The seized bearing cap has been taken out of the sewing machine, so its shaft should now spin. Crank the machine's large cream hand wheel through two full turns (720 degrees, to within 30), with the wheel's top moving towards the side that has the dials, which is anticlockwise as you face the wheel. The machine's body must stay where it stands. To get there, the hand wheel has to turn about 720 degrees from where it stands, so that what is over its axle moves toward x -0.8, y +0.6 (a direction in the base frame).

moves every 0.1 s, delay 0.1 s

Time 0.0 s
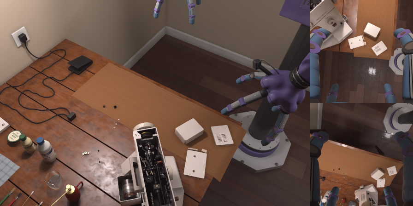C551 R529663520500600500548500412195t500390679i609500679m500609679r391500679 L582672385463592515478476594196t500610679i610500679m500390679r390500679

hold
Ri503500499r497500499
Ri513500494r487500494
Ri523500489r477500489
Ri526500486r474500486
Ri521500486r479500486
Ri514500489r486500489
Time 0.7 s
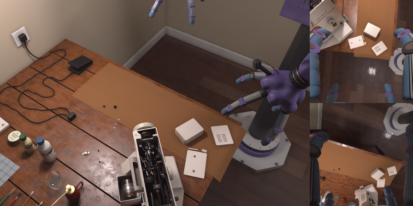C551 R529663520500600500548500412195t500390679i635500667m500609679r365500667 L582672385463592515478476594196t500610679i610500679m500390679r390500679

Ri509500493r491500493
hold
Rt500501500m500499500
R495500498498498500500t500512500m500488500
R488499495494496501500
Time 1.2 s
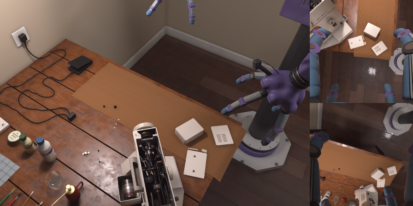C551 R529663520500600500548500413195t500391679i645500659m500608679r355500659 L582672385463592515478476594196t500610679i610500679m500390679r390500679

R478499492490492503500t500510500m500489500
R468498490486489504500t500506499m500490499
R459499486483487506500t500505500m500489500
R452501483480484508500t500506500m500489500
R451504482480484510500t500507500m500488500
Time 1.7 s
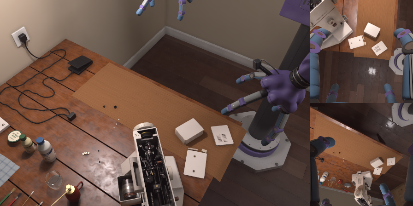C551 R511663513495596472567483428159t500408679i645500659m500587679r355500659 L583672385463592515478476594196t500610679i610500679m500390679r390500679

R456507482482486510500t500508500m500489500
R460509481484487510500t500508500m500489500
R461512477484487512500t500508500m500495500
R460517471484487513500t500508500m500495500
R463522465485487513500t500508500m500496500
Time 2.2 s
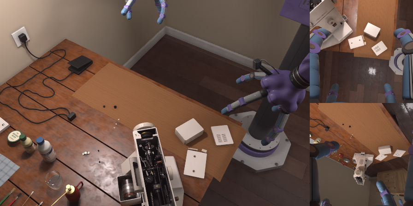C551 R489668502489581442587479455134t500421679i645500659m500574679r355500659 L582672385463592515478476594196t500610679i610500679m500390679r390500679

R467525460486487514500t500508500
R473527455488488515500t500501500i501500499m500492499r499500499
R481527452490488514500t500499500m500499500
R488526449491489513500t500505499m500493499
R493524447492490513500t500504500i502500498m500503500r498500498
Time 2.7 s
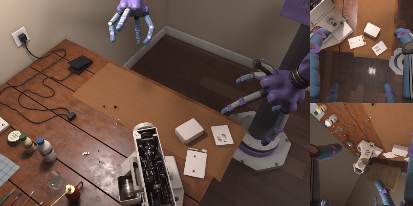C551 R476681478489564424598495481122t500426679i644500660m500568679r356500660 L582672385463592515478476594196t500610679i610500679m500390679r390500679

R498522446493491512500
R503520446494491512500i503500497r497500497
R507518445495491511500
R511516445496491511500
R514513445496491510500
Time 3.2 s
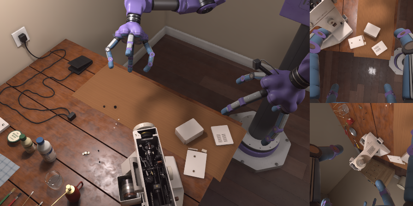C551 R478691451492555417599512498121t500429679i644500660m500570679r356500660 L582672385463592515478476594196t500610679i610500679m500390679r390500679

R517511446496491510500
R519509448497492509500
R520507451497492509500
R519504457497493508500
R517503465498494506500
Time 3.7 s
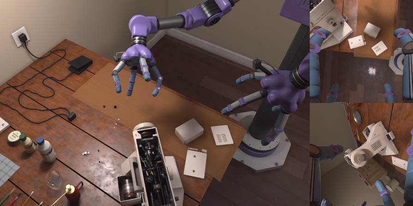C551 R487696424497548413595529513121t500429679i643500660m500570678r357500660 L582672385463592515478476594196t500610679i610500679m500390679r390500679

R514502473499496505500
R511502480499497504500
R506501489499498502500
R502500496
hold
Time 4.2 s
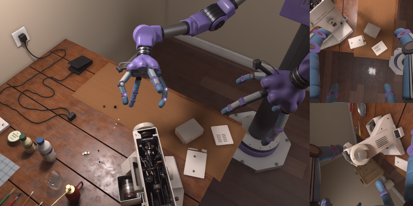C551 R493696413499547411591536518121t500429679i643500660m500570678r357500660 L582672385463592515478476594196t500610679i610500679m500390679r390500679

hold
R501502493501501500500t500502500i502500498m500498500r497500498
R501505485502501500500t500508500m500493500
R502508477503501501500t500508499i501500499m500488499r500500499
R502510473504501501500t500504500i503500497m500496500r499500499
R502511471504502501500t500505500m500495500
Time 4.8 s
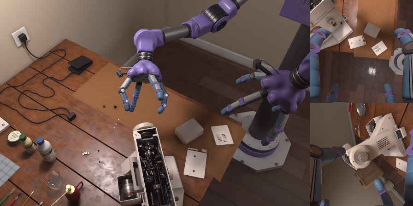C551 R493699405498549413591536519106t500437678i642500661m500562678r356500659 L582672385463592515478476594196t500610679i610500679m500390679r390500679

R502512471t500502500
R501513475t500514497i501500499m500479496r504500504
R499512480501501500500t500502500i504500496m500498500r499500500
R499509485t500510499i503500498m500487498r503500502
R499506489t500495501i505500496m500509502r499500499
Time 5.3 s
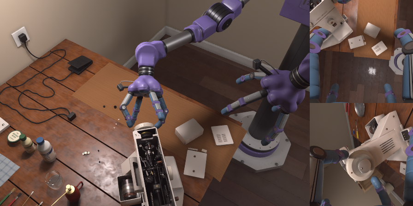C551 R494705392497552415592535518087t500445678i641500662m500552677r355500658 L582672385463592515478476594196t500610679i610500679m500390679r390500679

R500505492t500496501i505500496r497500497
R500503495r495500496
R500501498r495500496
Rr497500498
R500501500
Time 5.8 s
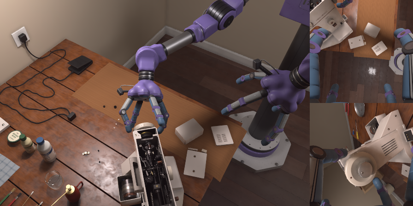C551 R494707389497552415592536518097t500442679i646500658m500559679r354500658 L582672385463592515478476594196t500610679i610500679m500390679r390500679

hold
Rt500506500m500495500
Rt500512500m500489500
Rt500512500m500489500
Rt500511500m500489500
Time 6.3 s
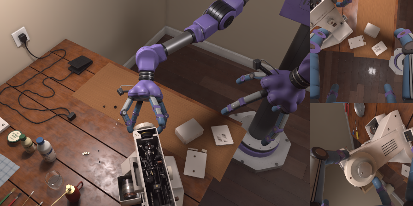C551 R494707389497552415592536518083t500450679i646500657m500552679r354500657 L582672385463592515478476594196t500610679i610500679m500390679r390500679

Rt500501499m500499500
Rt500507497i496500503m500491497r504500504
Rt500513494i493500506m500482493r507500506
Rt500517494i492500506m500478492r507500506
Ri492500506r508500506
Rt500518494i492500506m500478492r508500506
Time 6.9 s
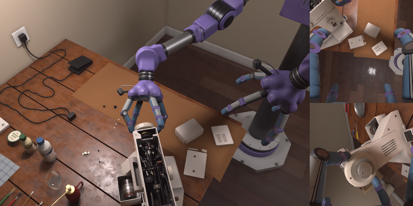C551 R494707389496552415592536518075t500453678i639500663m500548678r360500663 L582672385463592515478476594196t500610679i610500679m500390679r390500679

Ri492500505r508500506
Ri492500505r508500505
Ri492500505r508500505
R500500500500500501500i492500505r508500505
R500500501498499504500i491500505r508500505
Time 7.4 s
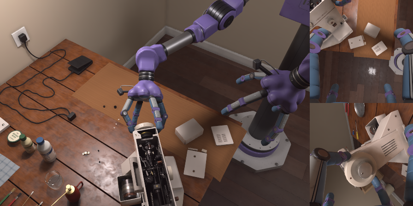C551 R494707389496552415592536518075t500453678i628500670m500548678r372500671 L582672385463592515478476594196t500610679i610500679m500390679r390500679

R501500501495498508500t500517494i491500504r507500504
R501501501493498512500
R501501501491497516500i496500502
R501501501490497519500
R501501501490497521500
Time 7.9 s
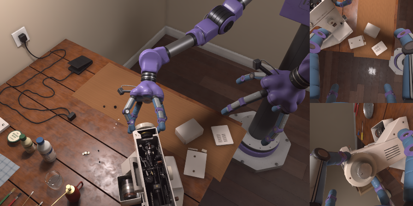C551 R494708389491544410584552517075t500453678i617500676m499548678r380500676 L582672385463592515478476594196t500610679i610500679m500390679r390500679

R501501501492497522500
R501502501492497521500
R501501501493498521500m503478492r501500500
R501502501494498522500
R501502501495499522500
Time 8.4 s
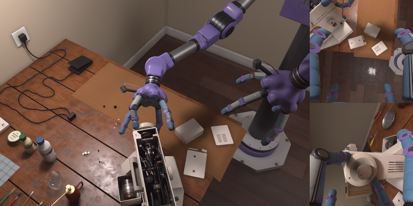C551 R494708389483526405557581512075t500453678i616500677m499548678r381500676 L582672385463592515478476594196t500610679i610500679m500390679r390500679

R501502501495500521500r503500501
R501502501495500521500
R501502500496501522500
R501502500496502522500
R501502500496503522500
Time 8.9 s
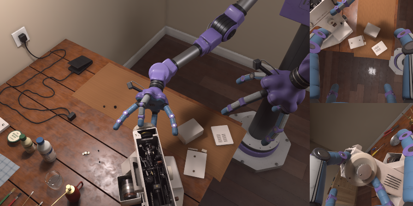C551 R494708389476509403521598504075t500453678i616500677m499548678r384500677 L582672385463592515478476594196t500610679i610500679m500390679r390500679

R501502500496504520500
R501502500496505519500
R501502500495505519500
R501503500495505519500
R501502500496505516500
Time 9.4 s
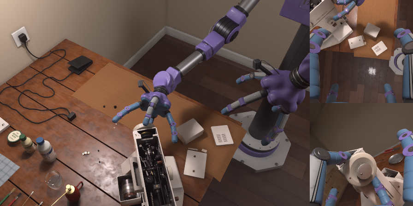C551 R494708389468492405485599497075t500453678i616500677m500548678r384500677 L582672385463592515478476594196t500610679i610500679m500390679r390500679

R500502500497505513500
R500502500497503509500
hold
hold
hold
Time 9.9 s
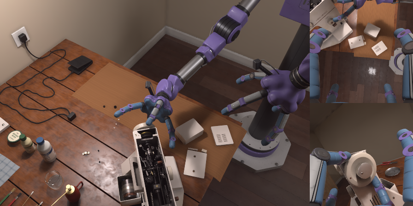C551 R494708389465480409465593492075t500453678i616500677m500547678r384500677 L582672385463592515478476594196t500610679i610500679m500390679r390500679

Rt500509498m501489497
Rt500499500m500499500
Rt500498500m500502500
Rt500496500m500504500
Rt500494499i509500496m500508500r491500496
Rt500493499i519500490r481500490
Rt500496500i522500486r478500486
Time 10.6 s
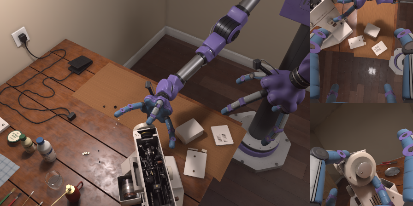C551 R494709390465480408465593493085t500447679i618500676m500552678r382500676 L582672385463592515478476594196t500610679i610500679m500390679r390500679

Ri518500487r482500487
R500499500501499496500i511500491r489500491
R500498501503497490500i508500494r492500494
R500498502505496485500
R499498503505495483500m500500501
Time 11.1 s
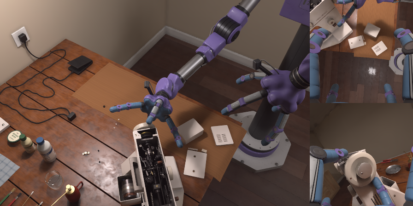C551 R494708389466484407472596494093t500443679i643500660m500556678r357500660 L582672385463592515478476594196t500610679i610500679m500390679r390500679

R499498503504495483500i501500499r499500499
R498498502504495482500
R499499501504496480500
R499497501504496479500
R499498501505496478500
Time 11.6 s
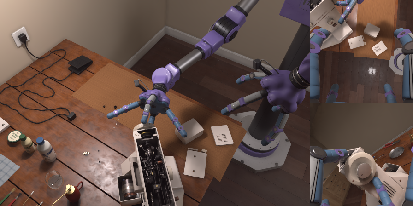C551 R494708390471501404504600500094t500443679i646500658m500556679r354500658 L582672385463592515478476594196t500610679i610500679m500390679r390500679

R498498501505497476500
R499498500505499474500
R499498500506500473500
R499498499508501471500
R498497499509502469500
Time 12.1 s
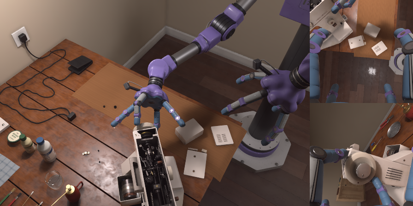C551 R494708391480520404547588509093t500443679i646500657m500556679r354500657 L582672385463592515478476594196t500610679i610500679m500390679r390500679

R499496498511504468500
R499497497514505468500
R499497496514504472500
R499497497512503479500
R500499498508502487500
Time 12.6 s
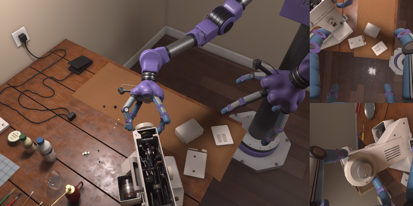C551 R494707390493546412587546517093t500443679i646500657m500556679r354500657 L582672385463592515478476594196t500610679i610500679m500390679r390500679

R500499499
hold
hold
Rt500501500m500498500
Rt500512500m500487500
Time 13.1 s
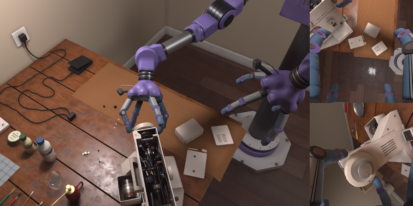C551 R494707389497553415592535518093t500443679i646500657m500556679r354500657 L582672385463592515478476594196t500610679i610500679m500390679r390500679

hold
Rt500512500m500488500
Rt500501499i499500501m500494498r501500501
Rt500507496i494500505m500485494r506500505
Rt500514494i493500506m501476490r507500506
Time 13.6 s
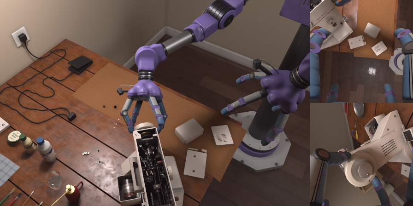C551 R494707389497553415592535518078t500452679i646500658m499549680r354500658 L582672385463592515478476594196t500610679i610500679m500390679r390500679

R500500500499500503500t500515494i492500506r508500506
R500500501496499507500t500517495i492500506m501475491r508500506
R501501501493498512500i492500506r508500506
R501501501491497517500i492500505r508500505
R501501501490497521500i492500505r508500505
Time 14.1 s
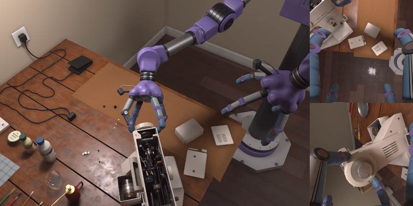C551 R494707389493548413588544518075t500452678i635500666m499547679r365500666 L582672385463592515478476594196t500610679i610500679m500390679r390500679

R501502501489496523500i492500505r508500505
R501502501490496524500i492500505r508500505
R501502501492497524500t500516494i491500505r509500505
R501502501493498524500
R501502501493498524500
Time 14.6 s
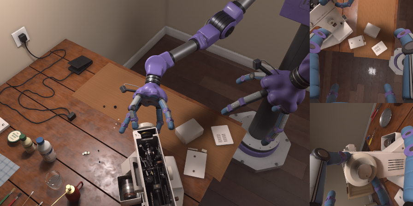C551 R494708389482527405558581512075t500453678i621500675m499548679r379500675 L583672385463592515478476594196t500610679i610500679m500390679r390500679

R501502501494499524500i496500501r504500501
R501502501495500524500
R501502500495501524500
R501502500495502524500
R502502500495503523500
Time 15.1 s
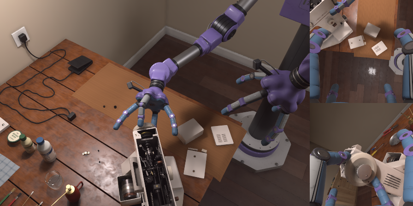C551 R494708389475510404522598505075t500453678i616500677m499548679r384500677 L582672385463592515478476594196t500610679i610500679m500390679r390500679

R502502500495504522500
R501502500495505520500
R501502500495505519500
R501502500496505518500
R501502500496505516500
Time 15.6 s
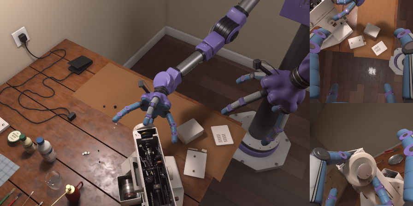C551 R494708389468491406484599496075t500453678i616500676m500548679r384500676 L583672385463592515478476594196t500610679i610500679m500390679r390500679

R501502500496505514500
R500502500497504510500
hold
hold
hold
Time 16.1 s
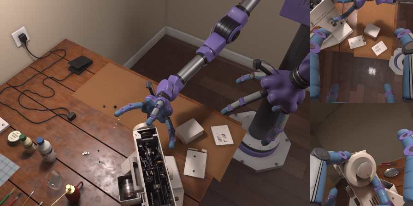C551 R494708389464479409464593493075t500452678i616500676m499547679r384500676 L582672385463592515478476594196t500610679i610500679m500390679r390500679

Rt500508497m501487496
R500500501500500501500t500501500m500499500
Rt500498500m500502500
R501500500t500496500m500504500
Rt500493500i509500496m501509500r491500496
Rt500493500i516500492r484500492
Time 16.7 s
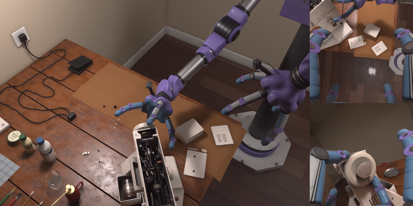C551 R494709390464479409463593493083t500448679i616500676m499551679r384500676 L582672385463592515478476594196t500610679i610500679m500390679r390500679

Rt500496500i517500490m501505500r483500490
Rt500499500i516500489r484500489
R500499500501498496500i514500490r486500490
R499499501503496490500
R499498502504495485500i507500495r493500495
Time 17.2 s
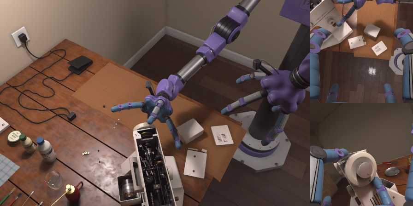C551 R494708389466483408469595494094t500443679i642500661m500557679r358500661 L582672385463592515478476594196t500610679i610500679m500390679r390500679

R499498503505495483500
R499498503505495482500i502500498r498500498
R498498502504495482500
R499498501504495480500
R499497501504496479500i503500497r497500497
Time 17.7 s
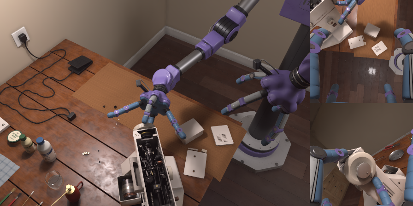C551 R494708390471499404498600499094t500443679i643500660m500557679r357500660 L582672385463592515478476594196t500610679i610500679m500390679r390500679

R498498502505497478500i505500496
R499499501505498477500
R499498500505499475500i503500497
R499497500505499474500
R498497499507500472500r496500496
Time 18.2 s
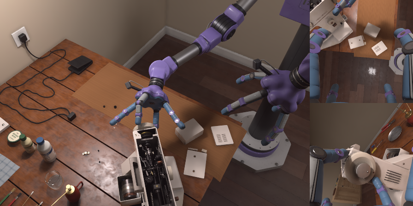C551 R494708391478517404540591507094t500443679i646500657m500557679r357500660 L582672385463592515478476594196t500610679i610500679m500390679r390500679

R499498499509502470500
R499497498511504469500
R499497497513505468500
R499497496513505471500i499500501
R499497496512503478500
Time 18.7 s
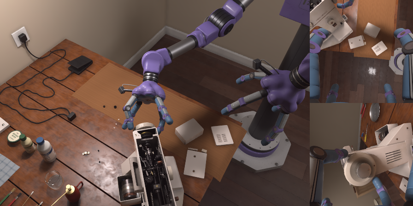C551 R493707390489542410583554516094t500443679i647500657m500557679r357500660 L582672385463592515478476594196t500610679i610500679m500390679r390500679

R499498498509502486500
R500498499505501493500
hold
hold
hold
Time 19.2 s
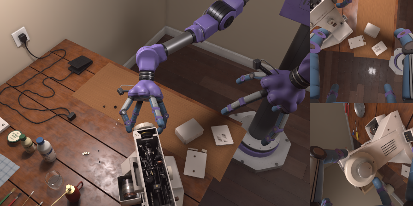C551 R494707389496553415592536518094t500443679i646500658m500557679r357500660 L582672385463592515478476594196t500610679i610500679m500390679r390500679

R500500500t500511500m500488499r497500497
Rt500512500m500487499
Rt500512500m500487500
Rt500502499m500497499r497500497
Rt500507496i495500504m500487495r499500499
Rt500514494i492500506m500478491r503500503
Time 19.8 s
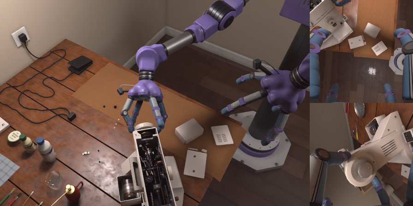C551 R494707389496553415591536518077t500452680i646500658m500549680r358500661 L582672385463592515478476594196t500610679i610500679m500390679r390500679

R500500500499500502500t500516494i492500506m500477491r506500505
R500500501497499506500t500517495i492500506m500477492r507500506
R500500501494498511500i492500506r508500505
R501501501491497516500i492500505m502478492r506500504
R501501502490497520500i492500505m502477492r507500504
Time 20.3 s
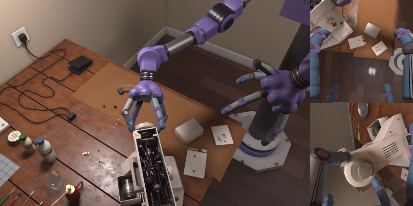C551 R494708389492547412586547518075t500453678i633500667m499547678r369500669 L582672385463592515478476594196t500610679i610500679m500390679r390500679

R501502502490496522500i492500505r508500505
R501502501490496523500t500516494i492500505r508500504
R501502501491497523500i491500505r506500503
R501502501492498524500i492500504m503477492r505500502
R501502501493498524500i494500503r505500502
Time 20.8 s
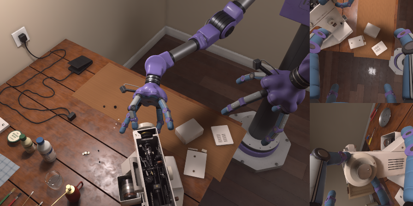C551 R494708389483529406563577513075t500453678i622500674m499547678r378500674 L582672385463592515478476594196t500610679i610500679m500390679r390500679

R501502501494499524500r505500502
R501502501495500524500
R501502501495501524500
R501502501495502524500
R501502500496503523500
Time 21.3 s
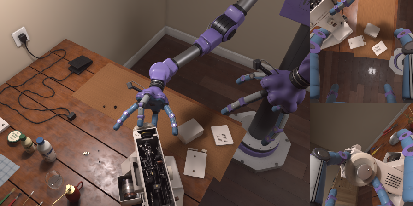C551 R494708389476510404523597505075t500453678i616500677m499548678r384500676 L582672385463592515478476594196t500610679i610500679m500390679r390500679

R501502500496504522500
R501502500495505521500
R501502500495505519500
R501503500496505518500
R501502500496505516500
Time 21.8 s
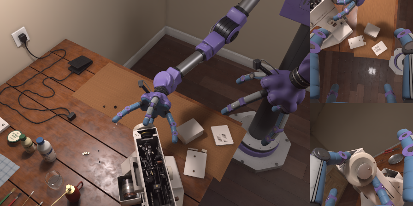C551 R494708389468492406485599497075t500453678i616500677m499548678r384500676 L582672385463592515478476594196t500610679i610500679m500390679r390500679

R501502500496505514500
R500502500497504510500
hold
hold
hold
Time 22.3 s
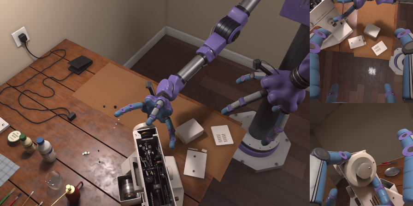C551 R494708389464480409465593493075t500453678i616500677m499547678r384500676 L583672385463592515478476594196t500610679i610500679m500390679r390500679

Rt500508498m501488497
Rt500501500m500499500
Rt500498500m500502500
Rt500496500m500504500
Rt500493500i509500496m501508500r492500496
Rt500493500i517500491r484500491
Rt500496500i518500489r483500490
Ri515500490r484500490
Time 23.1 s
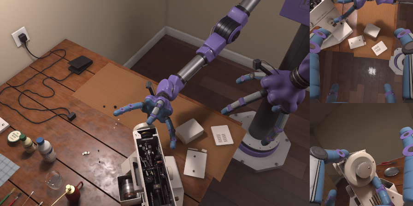C551 R494709389464480409465593493091t500444679i624500673m499555679r377500673 L582672385463592515478476594196t500610679i610500679m500390679r390500679

R501499500501498496500i513500490r488500492
R500499501503496490500i510500492r490500493
R499498503504495485500i507500494r493500494
R499497503505495483500r496500496
R499498502505495483500
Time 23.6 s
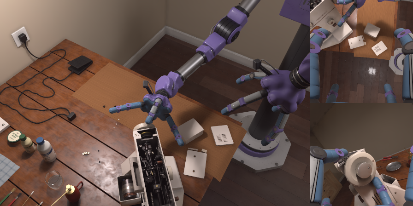C551 R494708390466487407477597495094t500443679i644500659m500556679r356500659 L582672385463592515478476594196t500610679i610500679m500390679r390500679

R498498502504495482500r495500496
R499499501504495481500r495500496
R499498501504496479500
R499498501504497478500r497500497
R498498501505498476500
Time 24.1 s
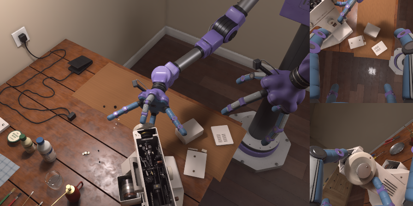C551 R494708390473505404511599502094t500443679i645500658m500557679r355500659 L582672385463592515478476594196t500610679i610500679m500390679r390500679

R498498500505499475500
R499497500506499474500
R499498500507501471500
R499497499509503469500
R499497497511504468500
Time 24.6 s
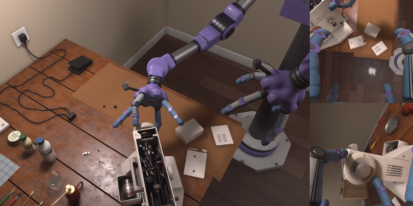C551 R494708391481524405555583510094t500443679i645500658m500557679r354500657 L582672385463592515478476594196t500610679i610500679m500390679r390500679

R499496496513504468500
R499497497513504472500
R499498497512503479500
R500499498509502488500
R500498499504501495500
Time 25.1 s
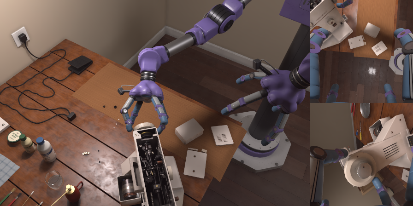C551 R494708390494549413590541517094t500443679i645500658m500557679r354500657 L582672385463592515478476594196t500610679i610500679m500390679r390500679

hold
hold
Rt500501500m500499500
Rt500512500m500488500
Rt500512500
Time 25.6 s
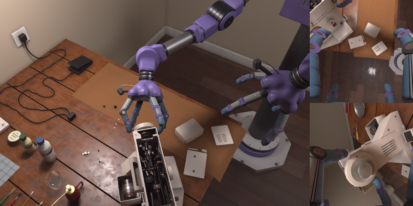C551 R494707389496552415592536518092t500444679i645500658m500556679r354500657 L582672385463592515478476594196t500610679i610500679m500390679r390500679

Rt500513500m500488500
Rt500503498m500495498r501500501
Rt500508496i495500505m500486495r507500506
Rt500514493i492500506m500477490
R500500500499499503500t500516494i492500506m500477491r508500506
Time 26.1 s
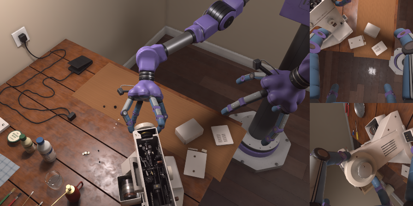C551 R494707389496552415592536518077t500452679i643500660m500548679r357500660 L582672385463592515478476594196t500610679i610500679m500390679r390500679

R500500501496499507500t500517494i492500506m500476491r508500506
R501500501493498512500i492500506m501477492r508500506
R501501501491497517500i492500505m502477492r508500505
R501501501490496521500i492500505r508500505
R501502502490496523500i492500505r508500505
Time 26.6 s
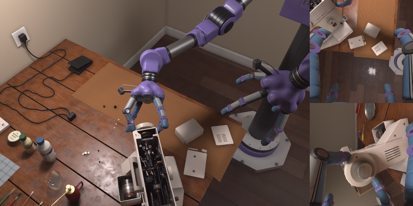C551 R494708389489543410582555517076t500452678i630500670m499548678r370500669 L582672385463592515478476594196t500610679i610500679m500390679r390500679

R501502501491497523500i492500505r508500505
R501502501492497523500i491500505r509500505
R501502501492497524500
R501502501493498524500
R501502501494499524500i497500501r504500501
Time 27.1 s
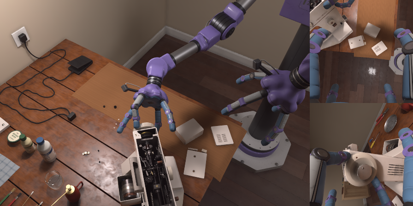C551 R494708389481522404550586510076t500453678i619500676m499548678r381500676 L582672385463592515478476594196t500610679i610500679m500390679r390500679

R501502501495500524500
R501502501495502524500
R501502501495503524500
R502502500495503523500
R501502500496504522500
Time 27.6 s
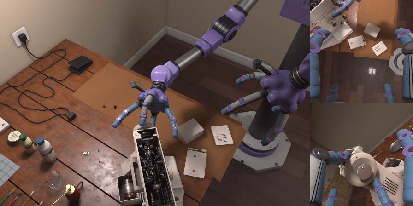C551 R494708389472502404505600501076t500453678i616500677m500548678r384500677 L582672385463592515478476594196t500610679i610500679m500390679r390500679

R501502500496505520500
R501502500495505519500
R501503500495505518500
R501502500496505516500
R501502500496505513500
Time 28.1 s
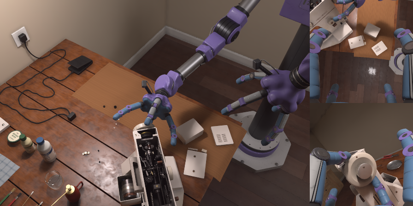C551 R494708389466486407474596495076t500453678i616500677m499548678r384500677 L582672385463592515478476594196t500610679i610500679m500390679r390500679

R500502500497503508500
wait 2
Rt500515495i499500500m502478492
Rt500507498m501490497
Rt500499500i501500500m500501500
Rt500498500i501500500m500503500
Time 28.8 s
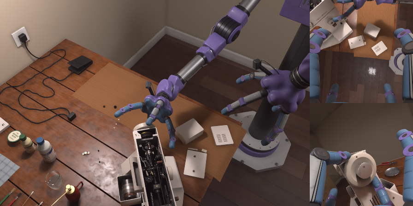C551 R494708389464480409465593493078t500451679i616500677m499548678r384500677 L582672385463592515478476594196t500610679i610500679m500390679r390500679

Rt500496500m500505500
Rt500494500i511500494m500507500r489500495
Rt500494500i517500490r483500491
Ri519500488m501504500r479500488
Rt500499500i518500488r482500487
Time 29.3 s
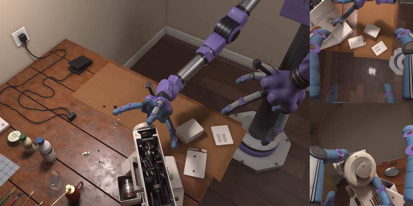C551 R494709389464480409465593493092t500444679i628500670m499556679r372500671 L582672385463592515478476594196t500610679i610500679m500390679r390500679

R500499500502498496500i513500490r487500490
R500498501504496489500i508500493r492500493
R500497503504495484500
R499498503504495483500i503500498r497500498
R498498502504495483500
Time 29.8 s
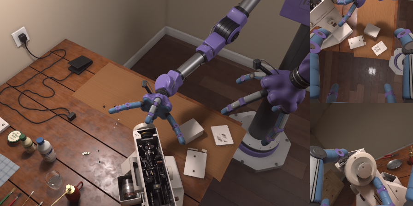C551 R494708390468491406484599496094t500443679i645500658m500557679r354500658 L582672385463592515478476594196t500610679i610500679m500390679r390500679

R498498502505495482500
R500498501505495480500
R499498501504496478500
R498498501504497478500
R499498501505498476500
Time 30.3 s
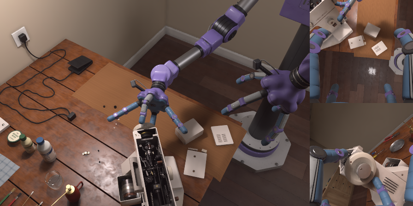C551 R494708390474507404517598503094t500443679i646500658m500557679r354500657 L582672385463592515478476594196t500610679i610500679m500390679r390500679

R499498500506499474500
R499497500506500473500
R499498500507501471500
R499497499509503468500
R499497497512504467500
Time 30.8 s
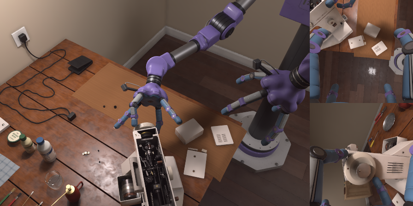C551 R494708391483528405562577512094t500443679i646500658m500557679r354500657 L582672385463592515478476594196t500610679i610500679m500390679r390500679

R499497496514504469500
R499497496513504474500
R499497497511503480500
R499499499507502489500
R500499500
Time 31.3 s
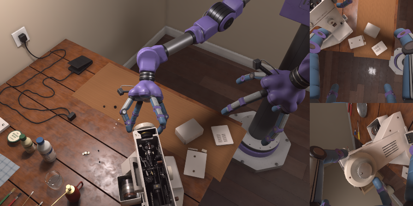C551 R493707389496551414591537517094t500443679i646500658m500557679r354500657 L582672385463592515478476594196t500610679i610500679m500390679r390500679

R501501500502500500500
hold
hold
R500500500t500503500m500497500
Rt500512500m500489500
Rm500489500
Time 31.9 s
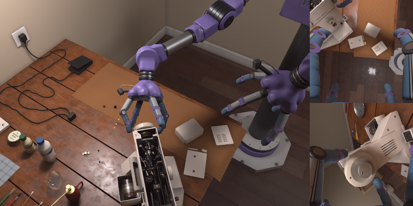C551 R494707389496553415592536518093t500444679i646500658m500556679r354500657 L582672385463592515478476594196t500610679i610500679m500390679r390500679

Rt500511500m500488500
Rt500502499m500498499
Rt500507497i497500503m500488496r504500503
Rt500514494i493500506m500479492r508500506
R500500500t500516494i491500508m500478492r508500506
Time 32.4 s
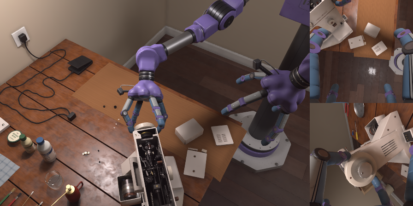C551 R494707389496553415592536518076t500452679i644500659m500548679r357500660 L582672385463592515478476594196t500610679i610500679m500390679r390500679

Rt500518494i492500506m500476492r508500506
R500500501498499503500i492500506r508500506
R500501501495499507500i493500505r508500505
R501501501492498513500r508500505
R501501501491497518500r508500505
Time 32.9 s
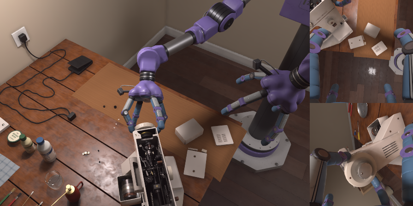C551 R494707389493547412587546517075t500453679i628500672m499547678r370500669 L582672385463592515478476594196t500610679i610500679m500390679r390500679

R501502501490496522500i501500499r508500505
R501502501490496523500r509500505
R501502501490497524500r509500504
R501502501491497524500
R501502501493498524500
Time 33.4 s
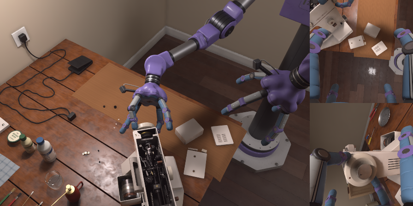C551 R494708389484530406563576513075t500453679i624500674m499548678r382500676 L582672385463592515478476594196t500610679i610500679m500390679r390500679

R501502501494499524500
R501502501494500524500m503476491r501500501
R501502500494500524500
R501502500495501525500
R501503500495503525500
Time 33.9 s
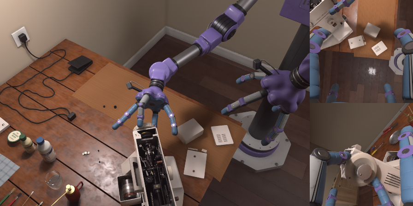C551 R494708389476511404524597505075t500453679i624500674m500548678r384500677 L583672385463592515478476594196t500610679i610500679m500390679r390500679

R502503500495504523500
R501502500495504521500
R501502500496504519500
R501502500496505518500
R501503500495505517500
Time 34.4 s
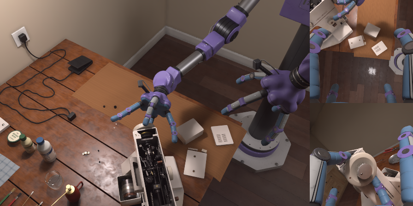C551 R494708389468493405486599497075t500453679i624500674m500548678r384500677 L582672385463592515478476594196t500610679i610500679m500390679r390500679

R501503500495505515500
R500502500496505513500
R500502500498503508500
R500501500
hold
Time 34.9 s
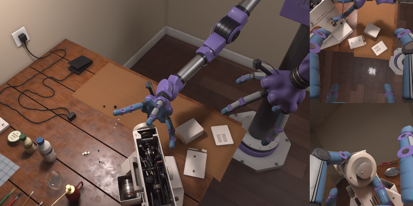C551 R494708389465479409465593492075t500453679i624500674m500547678r384500677 L583672385463592515478476594196t500610679i610500679m500390679r390500679

hold
Rt500510497i503500498m501486496
Rt500502500i501500500m500497500
Rt500498500m500502500
Rt500497500m500504500
R500500500t500493499i504500497m500508499r494500497
Rt500492499i513500491m500507500r483500491
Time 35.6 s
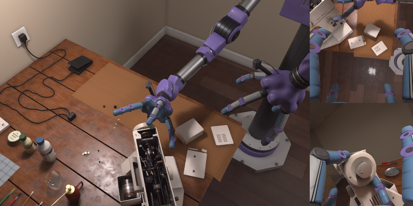C551 R494709389465479409465593493081t500449679i624500674m500550679r384500677 L582672385463592515478476594196t500610679i610500679m500390679r390500679

Rt500495500i516500488r483500491
Ri514500490r484500490
R500499500501499498500i510500492r486500490
R500499501503497492500i506500495r488500490
R499498502504495486500i503500497r492500493
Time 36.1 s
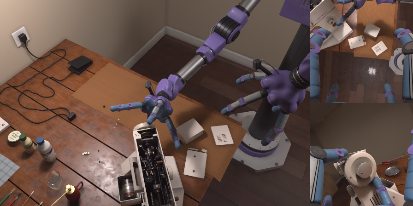C551 R494708389465481408467594493093t500443679i643500660m500556679r360500663 L582672385463592515478476594196t500610679i610500679m500390679r390500679

R499498502504495483500i504500496
R499498502505495482500r497500497
R499498502505495482500r497500497
R498497502504496481500i503500497r497500497
R499498501504496479500r497500497
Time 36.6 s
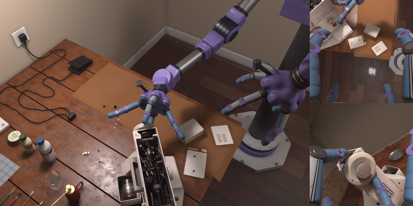C551 R494708390470499404498600499093t500443679i642500661m500556679r360500663 L582672385463592515478476594196t500610679i610500679m500390679r390500679

R499498501504496478500r497500497
R498498501505497477500i503500497r497500497
R499498501505499475500r497500497
R499497500506500473500i503500497r496500496
R499498499507501471500i503500497
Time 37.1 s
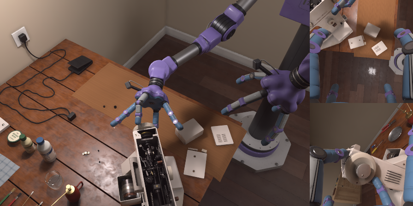C551 R494708391478517404540591507093t500443679i640500663m500556679r363500665 L582672385463592515478476594196t500610679i610500679m500390679r390500679

R498498499509502469500i503500497r494500495
R499497498511503468500i503500497
R499496497513504468500
R499497496513505471500r495500496
R499498497512504477500r495500496
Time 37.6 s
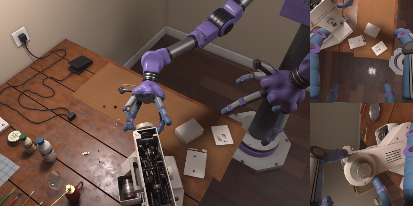C551 R494707390490543410583553516093t500443679i637500665m500556679r361500663 L582672385463592515478476594196t500610679i610500679m500390679r390500679

R500498498509502485500r495500496
Rr496500496
R500500500502500499500r497500497
hold
hold
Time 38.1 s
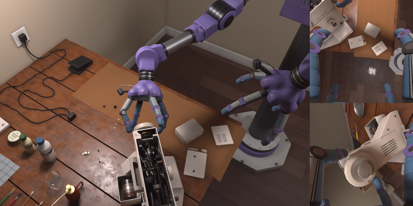C551 R494707389496553415592535518093t500443679i637500665m500556679r355500658 L582672385463592515478476594196t500610679i610500679m500390679r390500679

Rt500511500i509500492m500490500
Rt500512500m500488500
Rt500513500m500488500
Rt500502499i506500495m500497499
Rt500508496i502500498m500488495r505500504
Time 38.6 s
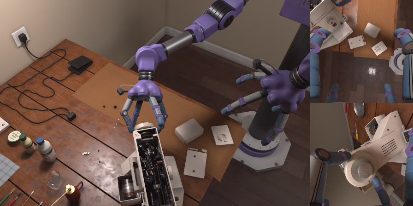C551 R493707390496553415592536518078t500452680i641500662m500550680r354500658 L582672385463592515478476594196t500610679i610500679m500390679r390500679

Rt500514494i497500502m500478492r508500506
R500500500499500502500t500516494i492500506m500477492r508500506
R500500500497499506500t500517494i492500506m500476492r508500506
R501500501494498511500i492500506r508500506
R501501501491497516500i492500505r508500505
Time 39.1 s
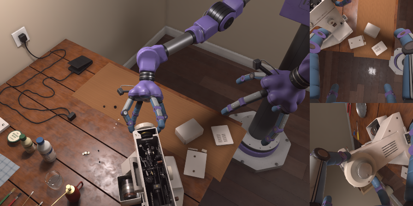C551 R494707389494550414589541518076t500453678i635500666m500548678r364500665 L582672385463592515478476594196t500610679i610500679m500390679r390500679

R501502501490497520500i492500505r508500505
R501502501489497522500i492500505r508500505
R501502501490496523500i492500505r508500504
R501502501491497524500i492500505r508500504
R501502501492498524500i494500503r507500504
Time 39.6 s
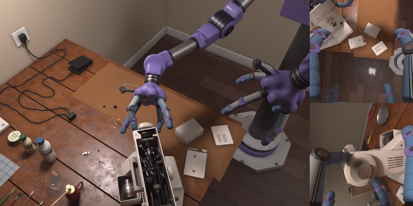C551 R494708389485531406566574514076t500453678i623500674m499548678r377500673 L582672385463592515478476594196t500610679i610500679m500390679r390500679

R501502501493498524500
R501502501494499524500r505500503
R501502500495500524500i498500500m501476491
R502502500495501524500
R502502500495502524500i498500501
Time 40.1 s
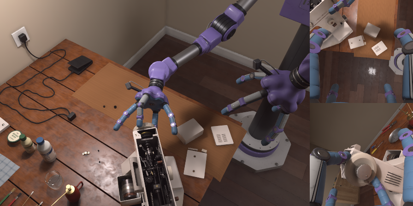C551 R494708389477513404528596506076t500453678i617500676m499548678r384500677 L582672385463592515478476594196t500610679i610500679m500390679r390500679

R502502500495503523500
R501502500495504521500
R501502500495504520500
R501502500496505519500
R501503500495505518500
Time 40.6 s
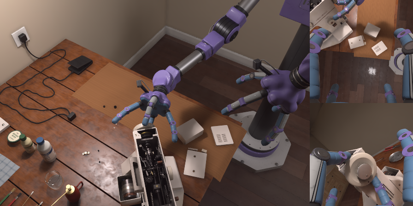C551 R494708389469494405489599498076t500453678i616500677m500548678r384500677 L583672385463592515478476594196t500610679i610500679m500390679r390500679

R501503500495505517500
R501502500496505515500
R501502500497504511500
hold
hold
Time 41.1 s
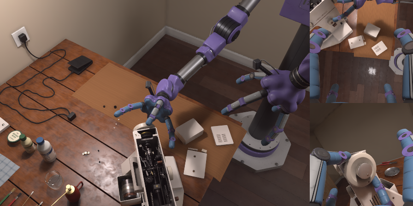C551 R494708389465479409464593493076t500453678i616500677m500548678r384500677 L582672385463592515478476594196t500610679i610500679m500390679r390500679

hold
Rt500510497m501486496
Rt500502500m500497500
Rt500498500m500502500
Rt500497500m500504500
R500500500t500494499i505500497m500507499r494500497
Rt500493500i517500491m500506500r483500491
Rt500495500i520500489r483500491
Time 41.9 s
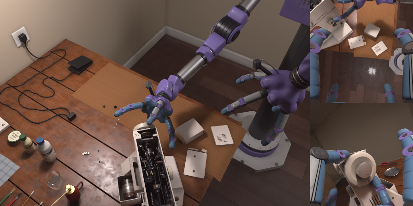C551 R494709389465479409464593493087t500447679i618500676m500553678r381500676 L582672385463592515478476594196t500610679i610500679m500390679r390500679

Rt500498500i518500488r484500490
R500499500501499498500i511500491r486500490
R500499501503497492500i505500496r488500491
R499498502504495486500r492500493
R499498502504495483500
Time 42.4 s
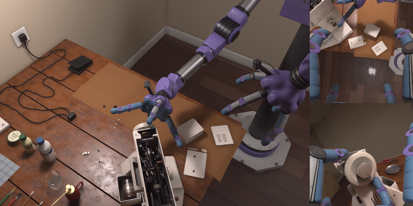C551 R494709390466484407472596494093t500443679i638500665m500556679r357500660 L582672385463592515478476594196t500610679i610500679m500390679r390500679

R499498502505495482500i505500496r497500497
R499498502505495482500i505500495r497500497
R498497502504495481500
R499498501504496479500i505500496
R498498501504497478500i503500497r497500497
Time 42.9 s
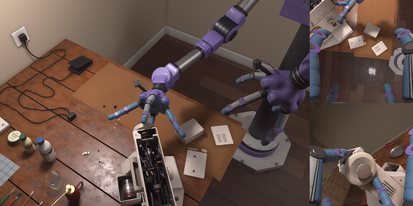C551 R494708390472502404505600501093t500443679i641500662m500556679r359500662 L582672385463592515478476594196t500610679i610500679m500390679r390500679

R499498501505497477500
R499499501505498475500i505500496r497500497
R499497500506500473500i503500497r497500497
R499498499507501471500r497500497
R498497499508502470500i505500496r497500497
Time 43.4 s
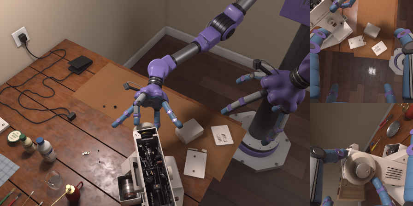C551 R494708391481523405553584510093t500443679i641500662m500556679r362500664 L582672385463592515478476594196t500610679i610500679m500390679r390500679

R499497498510503469500i503500497
R499496497513504468500r495500496
R499497496514505471500i505500496
R499498497513504477500i503500497
R500498498509502485500r495500496
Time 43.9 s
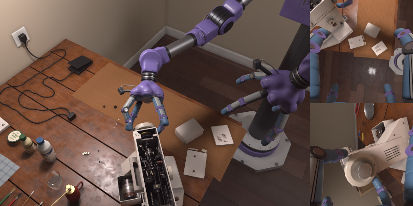C551 R494708390492547412587546517093t500443679i642500661m500556679r359500662 L582672385463592515478476594196t500610679i610500679m500390679r390500679

R500498499505501493500i505500496r496500496
Ri503500497
hold
Ri505500496
Rt500509500i506500495m500491500r499500499
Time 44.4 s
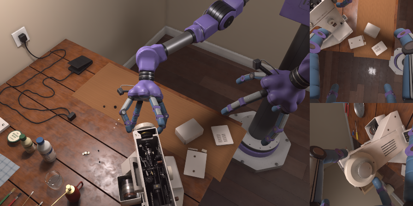C551 R494707389496553415592536518093t500443679i640500663m500556679r355500658 L582672385463592515478476594196t500610679i610500679m500390679r390500679

Rt500511500m500489500
Rt500511500m500488500
Rt500501500i501500499m500498500
Rt500506497i497500502m500489496r505500504
Rt500512495i493500506m500480492r507500506
R500500500499500501500t500515494i492500506m500477491r508500506
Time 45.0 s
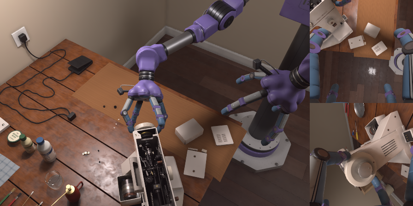C551 R494707389496553415592536518077t500452679i645500659m500548679r355500658 L582672385463592515478476594196t500610679i610500679m500390679r390500679

R500500501497499505500t500516495i492500506m500477492r508500506
R500500501494498510500i492500506r508500506
R500501501491497516500t500516495i492500505m502477492r508500505
R501501501490497520500i492500505r508500505
R501501501490497522500i492500505r508500505
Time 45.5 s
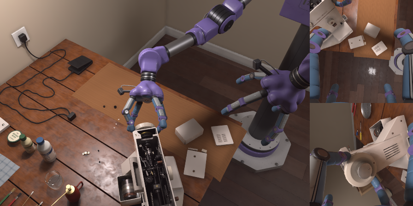C551 R494708389492546411585549517075t500453678i633500668m499547678r367500668 L582672385463592515478476594196t500610679i610500679m500390679r390500679

R501502501490496523500i492500505r508500505
R501502501491497524500i491500505r508500504
R501502501492498524500i492500504r508500504
R501502501493498524500i494500503r507500504
R501502501494499524500
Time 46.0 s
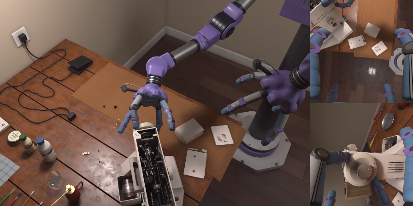C551 R494708389482525405556582511075t500453678i620500675m499548678r380500674 L582672385463592515478476594196t500610679i610500679m500390679r390500679

R501502501495500524500i497500501
R501502500495501524500
R501502500495502524500
R501502500495503524500
R501502500496504522500
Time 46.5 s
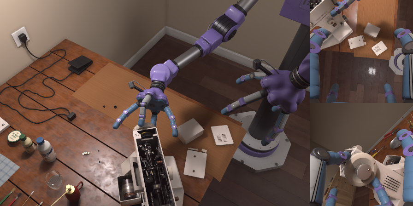C551 R494708389473505404511599502075t500453678i615500677m499547678r384500677 L582672385463592515478476594196t500610679i610500679m500390679r390500679

R501502500496504520500
R501502500496505519500
R501502500495505518500
R501502500495505517500
R501502500496505514500
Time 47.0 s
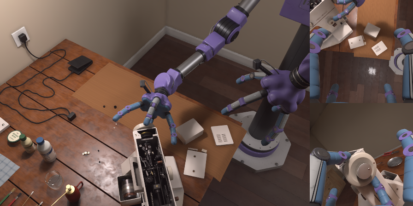C551 R494708389467489406480598496075t500453678i615500677m499547678r384500677 L582672385463592515478476594196t500610679i610500679m500390679r390500679

R501502500497504511500
hold
Rm503477492
hold
hold
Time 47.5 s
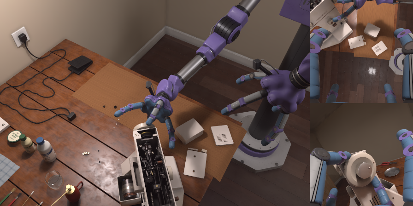C551 R494708389464479409465593493075t500453678i615500677m499547678r384500677 L582672385463592515478476594196t500610679i610500679m500390679r390500679

Rt500510497m502486496
Rt500502500m500497500
Rt500498500m500502500
Rt500496500m500504500
Rt500493500i506500497m500508500r494500497
Rt500493500i518500491r483500491
Rt500496500i520500488m501505500r483500490
Ri519500488r484500489
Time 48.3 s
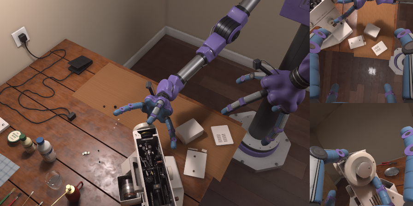C551 R494709389464480409464593493092t500444679i627500672m499555679r373500672 L582672385463592515478476594196t500610679i610500679m500390679r390500679

R500499500501499498500i514500490r487500490
R500499501502497492500i510500492r488500491
R499498502504495486500r492500494
R499498502505495483500i503500497r496500496
R498497502505495482500i504500496
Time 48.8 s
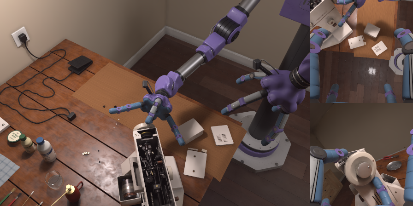C551 R494708390467488406478597495093t500443679i643500661m500556679r355500659 L582672385463592515478476594196t500610679i610500679m500390679r390500679

R498498502504495482500r499500499
R499498502504495481500i505500496
R500498502504496479500
R499498502504497478500i503500497
R498498501505497477500
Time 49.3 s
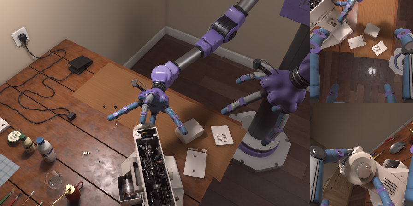C551 R494708391474507404518598503094t500443679i646500657m500556679r354500658 L583672385463592515478476594196t500610679i610500679m500390679r390500679

R498498500505498475500
R499497499506499473500
R499498499507501471500
R498497499509502469500
R499497498511504468500
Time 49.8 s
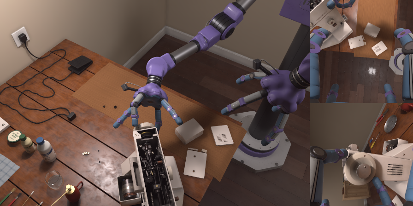C551 R494708390482526405559580511094t500443679i646500657m500556679r354500658 L582672385463592515478476594196t500610679i610500679m500390679r390500679

R499496497513505468500
R499497496514504471500
R499498497512503477500
R500498498509502485500
hold
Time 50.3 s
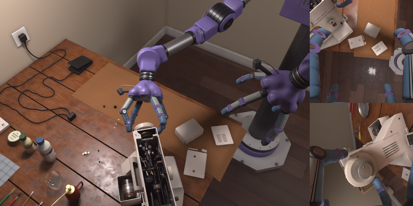C551 R494708389495550414591538517094t500443679i646500657m500556679r354500658 L582672385463592515478476594196t500610679i610500679m500390679r390500679

R500499500502500499500
R500501500
hold
hold
Rt500511500m500489500
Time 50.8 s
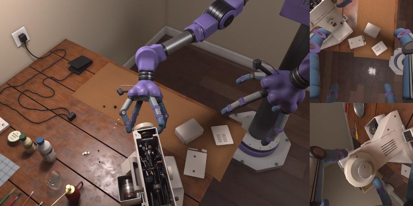C551 R494707389497553415592535518094t500443679i646500657m500556679r354500658 L582672385463592515478476594196t500610679i610500679m500390679r390500679

Rt500512500m500488500
Rt500512500m500488500
Rt500501499i499500501m500497499
Rt500507496i494500505m500488495r505500504
Rt500513494i493500506m500479491r507500506
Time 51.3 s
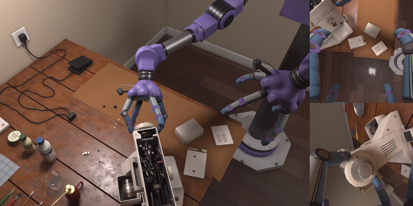C551 R494707389497553415592535518079t500451679i646500658m500550679r354500658 L582672385463592515478476594196t500610679i610500679m500390679r390500679

R500500500499500502500t500516494i492500506m500477491r508500506
R500500501497499506500t500517494i492500506m500477492r508500506
R500500501494498511500i492500506r508500506
R501501501491498516500i492500505r508500505
R501501502489497520500t500516495i492500505m501477492r508500505
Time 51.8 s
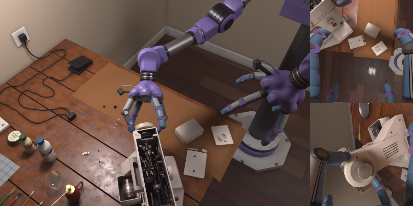C551 R494708389493548412587546518076t500453678i634500667m499548678r366500667 L582672385463592515478476594196t500610679i610500679m500390679r390500679

R501501502489496523500i492500505r508500505
R501502502490496524500i492500505r508500505
R501502501491497524500i491500505r509500505
R501502501492498524500i492500504r508500504
R501502501493499524500
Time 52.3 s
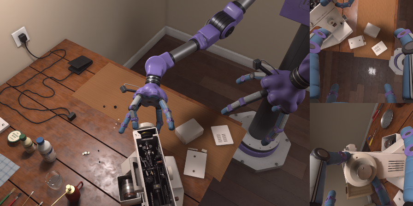C551 R494708389483527405559580512076t500453678i621500675m500548678r379500675 L582672385463592515478476594196t500610679i610500679m500390679r390500679

R501502501494499524500i496500502m501477492r504500502
R501502501495500524500
R501502501495501524500
R501502501495502524500
R501502501495503523500
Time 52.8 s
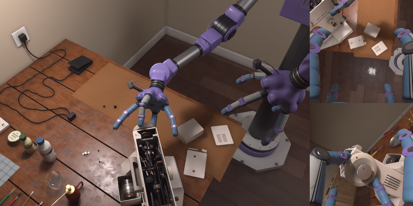C551 R494708389475509404519598504076t500453678i616500677m499548678r384500677 L582672385463592515478476594196t500610679i610500679m500390679r390500679

R502502500495504521500
R502502500495504520500
R501502500495505519500
R501503500495505518500
R501503500496505516500
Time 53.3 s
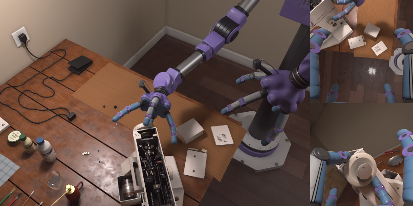C551 R494708389467488406479598495076t500452678i616500677m500548678r384500677 L582672385463592515478476594196t500610679i610500679m500390679r390500679

R501502500496505514500
R501502500497504511500
hold
hold
hold
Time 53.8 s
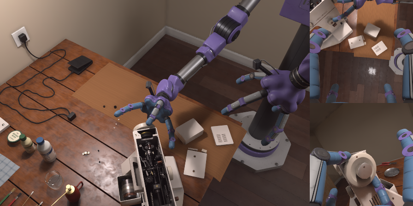C551 R494708389464479409464593493076t500452678i616500677m500548678r384500677 L582672385463592515478476594196t500610679i610500679m500390679r390500679

Rt500510497m501486496
R500501501t500502500m500497500
Rt500498500m500502500
Rt500497500m500504500
Rt500493500i506500497m500508500r494500497
Rt500479499i517500491m500520500r483500491
Ri517500490r481500489
Rt500488500i516500489r482500489
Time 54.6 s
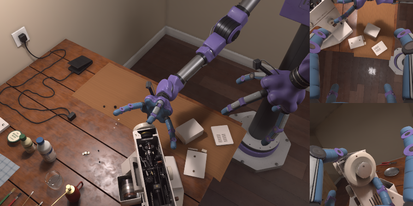C551 R494709390465480409464593493106t500436679i626500672m499562679r373500672 L582672385463592515478476594196t500610679i610500679m500390679r390500679

Ri514500489r486500490
Ri512500491r490500492
Rm501501500r494500495
R501500501i504500497r496500497
R501500503
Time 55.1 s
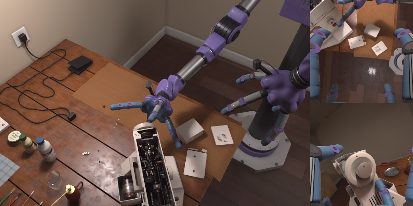C551 R494709390465480409464593493121t500429679i645500658m500570679r357500660 L582672385463592515478476594196t500610679i610500679m500390679r390500679

R503500508r498500498
R506499515
R510499525
R512499533r497500497
R514498537r497500497
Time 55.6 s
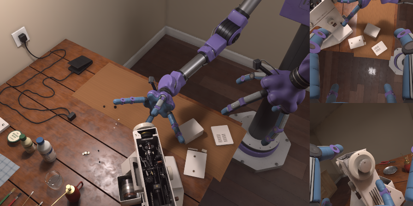C551 R498708400464480409464593494121t500429679i646500658m500570679r356500660 L582672385463592515478476594196t500610679i610500679m500390679r390500679

R515498537
R514498534
R511498529
R508498521
R505500513
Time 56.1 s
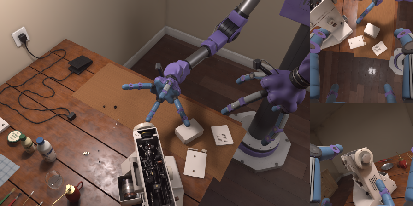C551 R504707416464480409464593494121t500429679i646500658m500570679r357500660 L582672385463592515478476594196t500610679i610500679m500390679r390500679

R502500506
hold
hold
hold
hold
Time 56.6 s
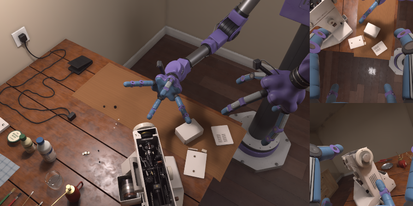C551 R505707417465480409464593493121t500429679i646500658m500570679r357500660 L582672385463592515478476594196t500610679i610500679m500390679r390500679

hold
hold
hold
hold
hold
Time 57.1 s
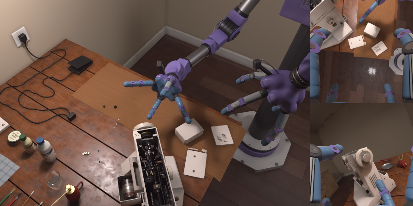C551 R505707417465480409464593493121t500429679i646500658m500570679r357500660 L582672385463592515478476594196t500610679i610500679m500390679r390500679

done
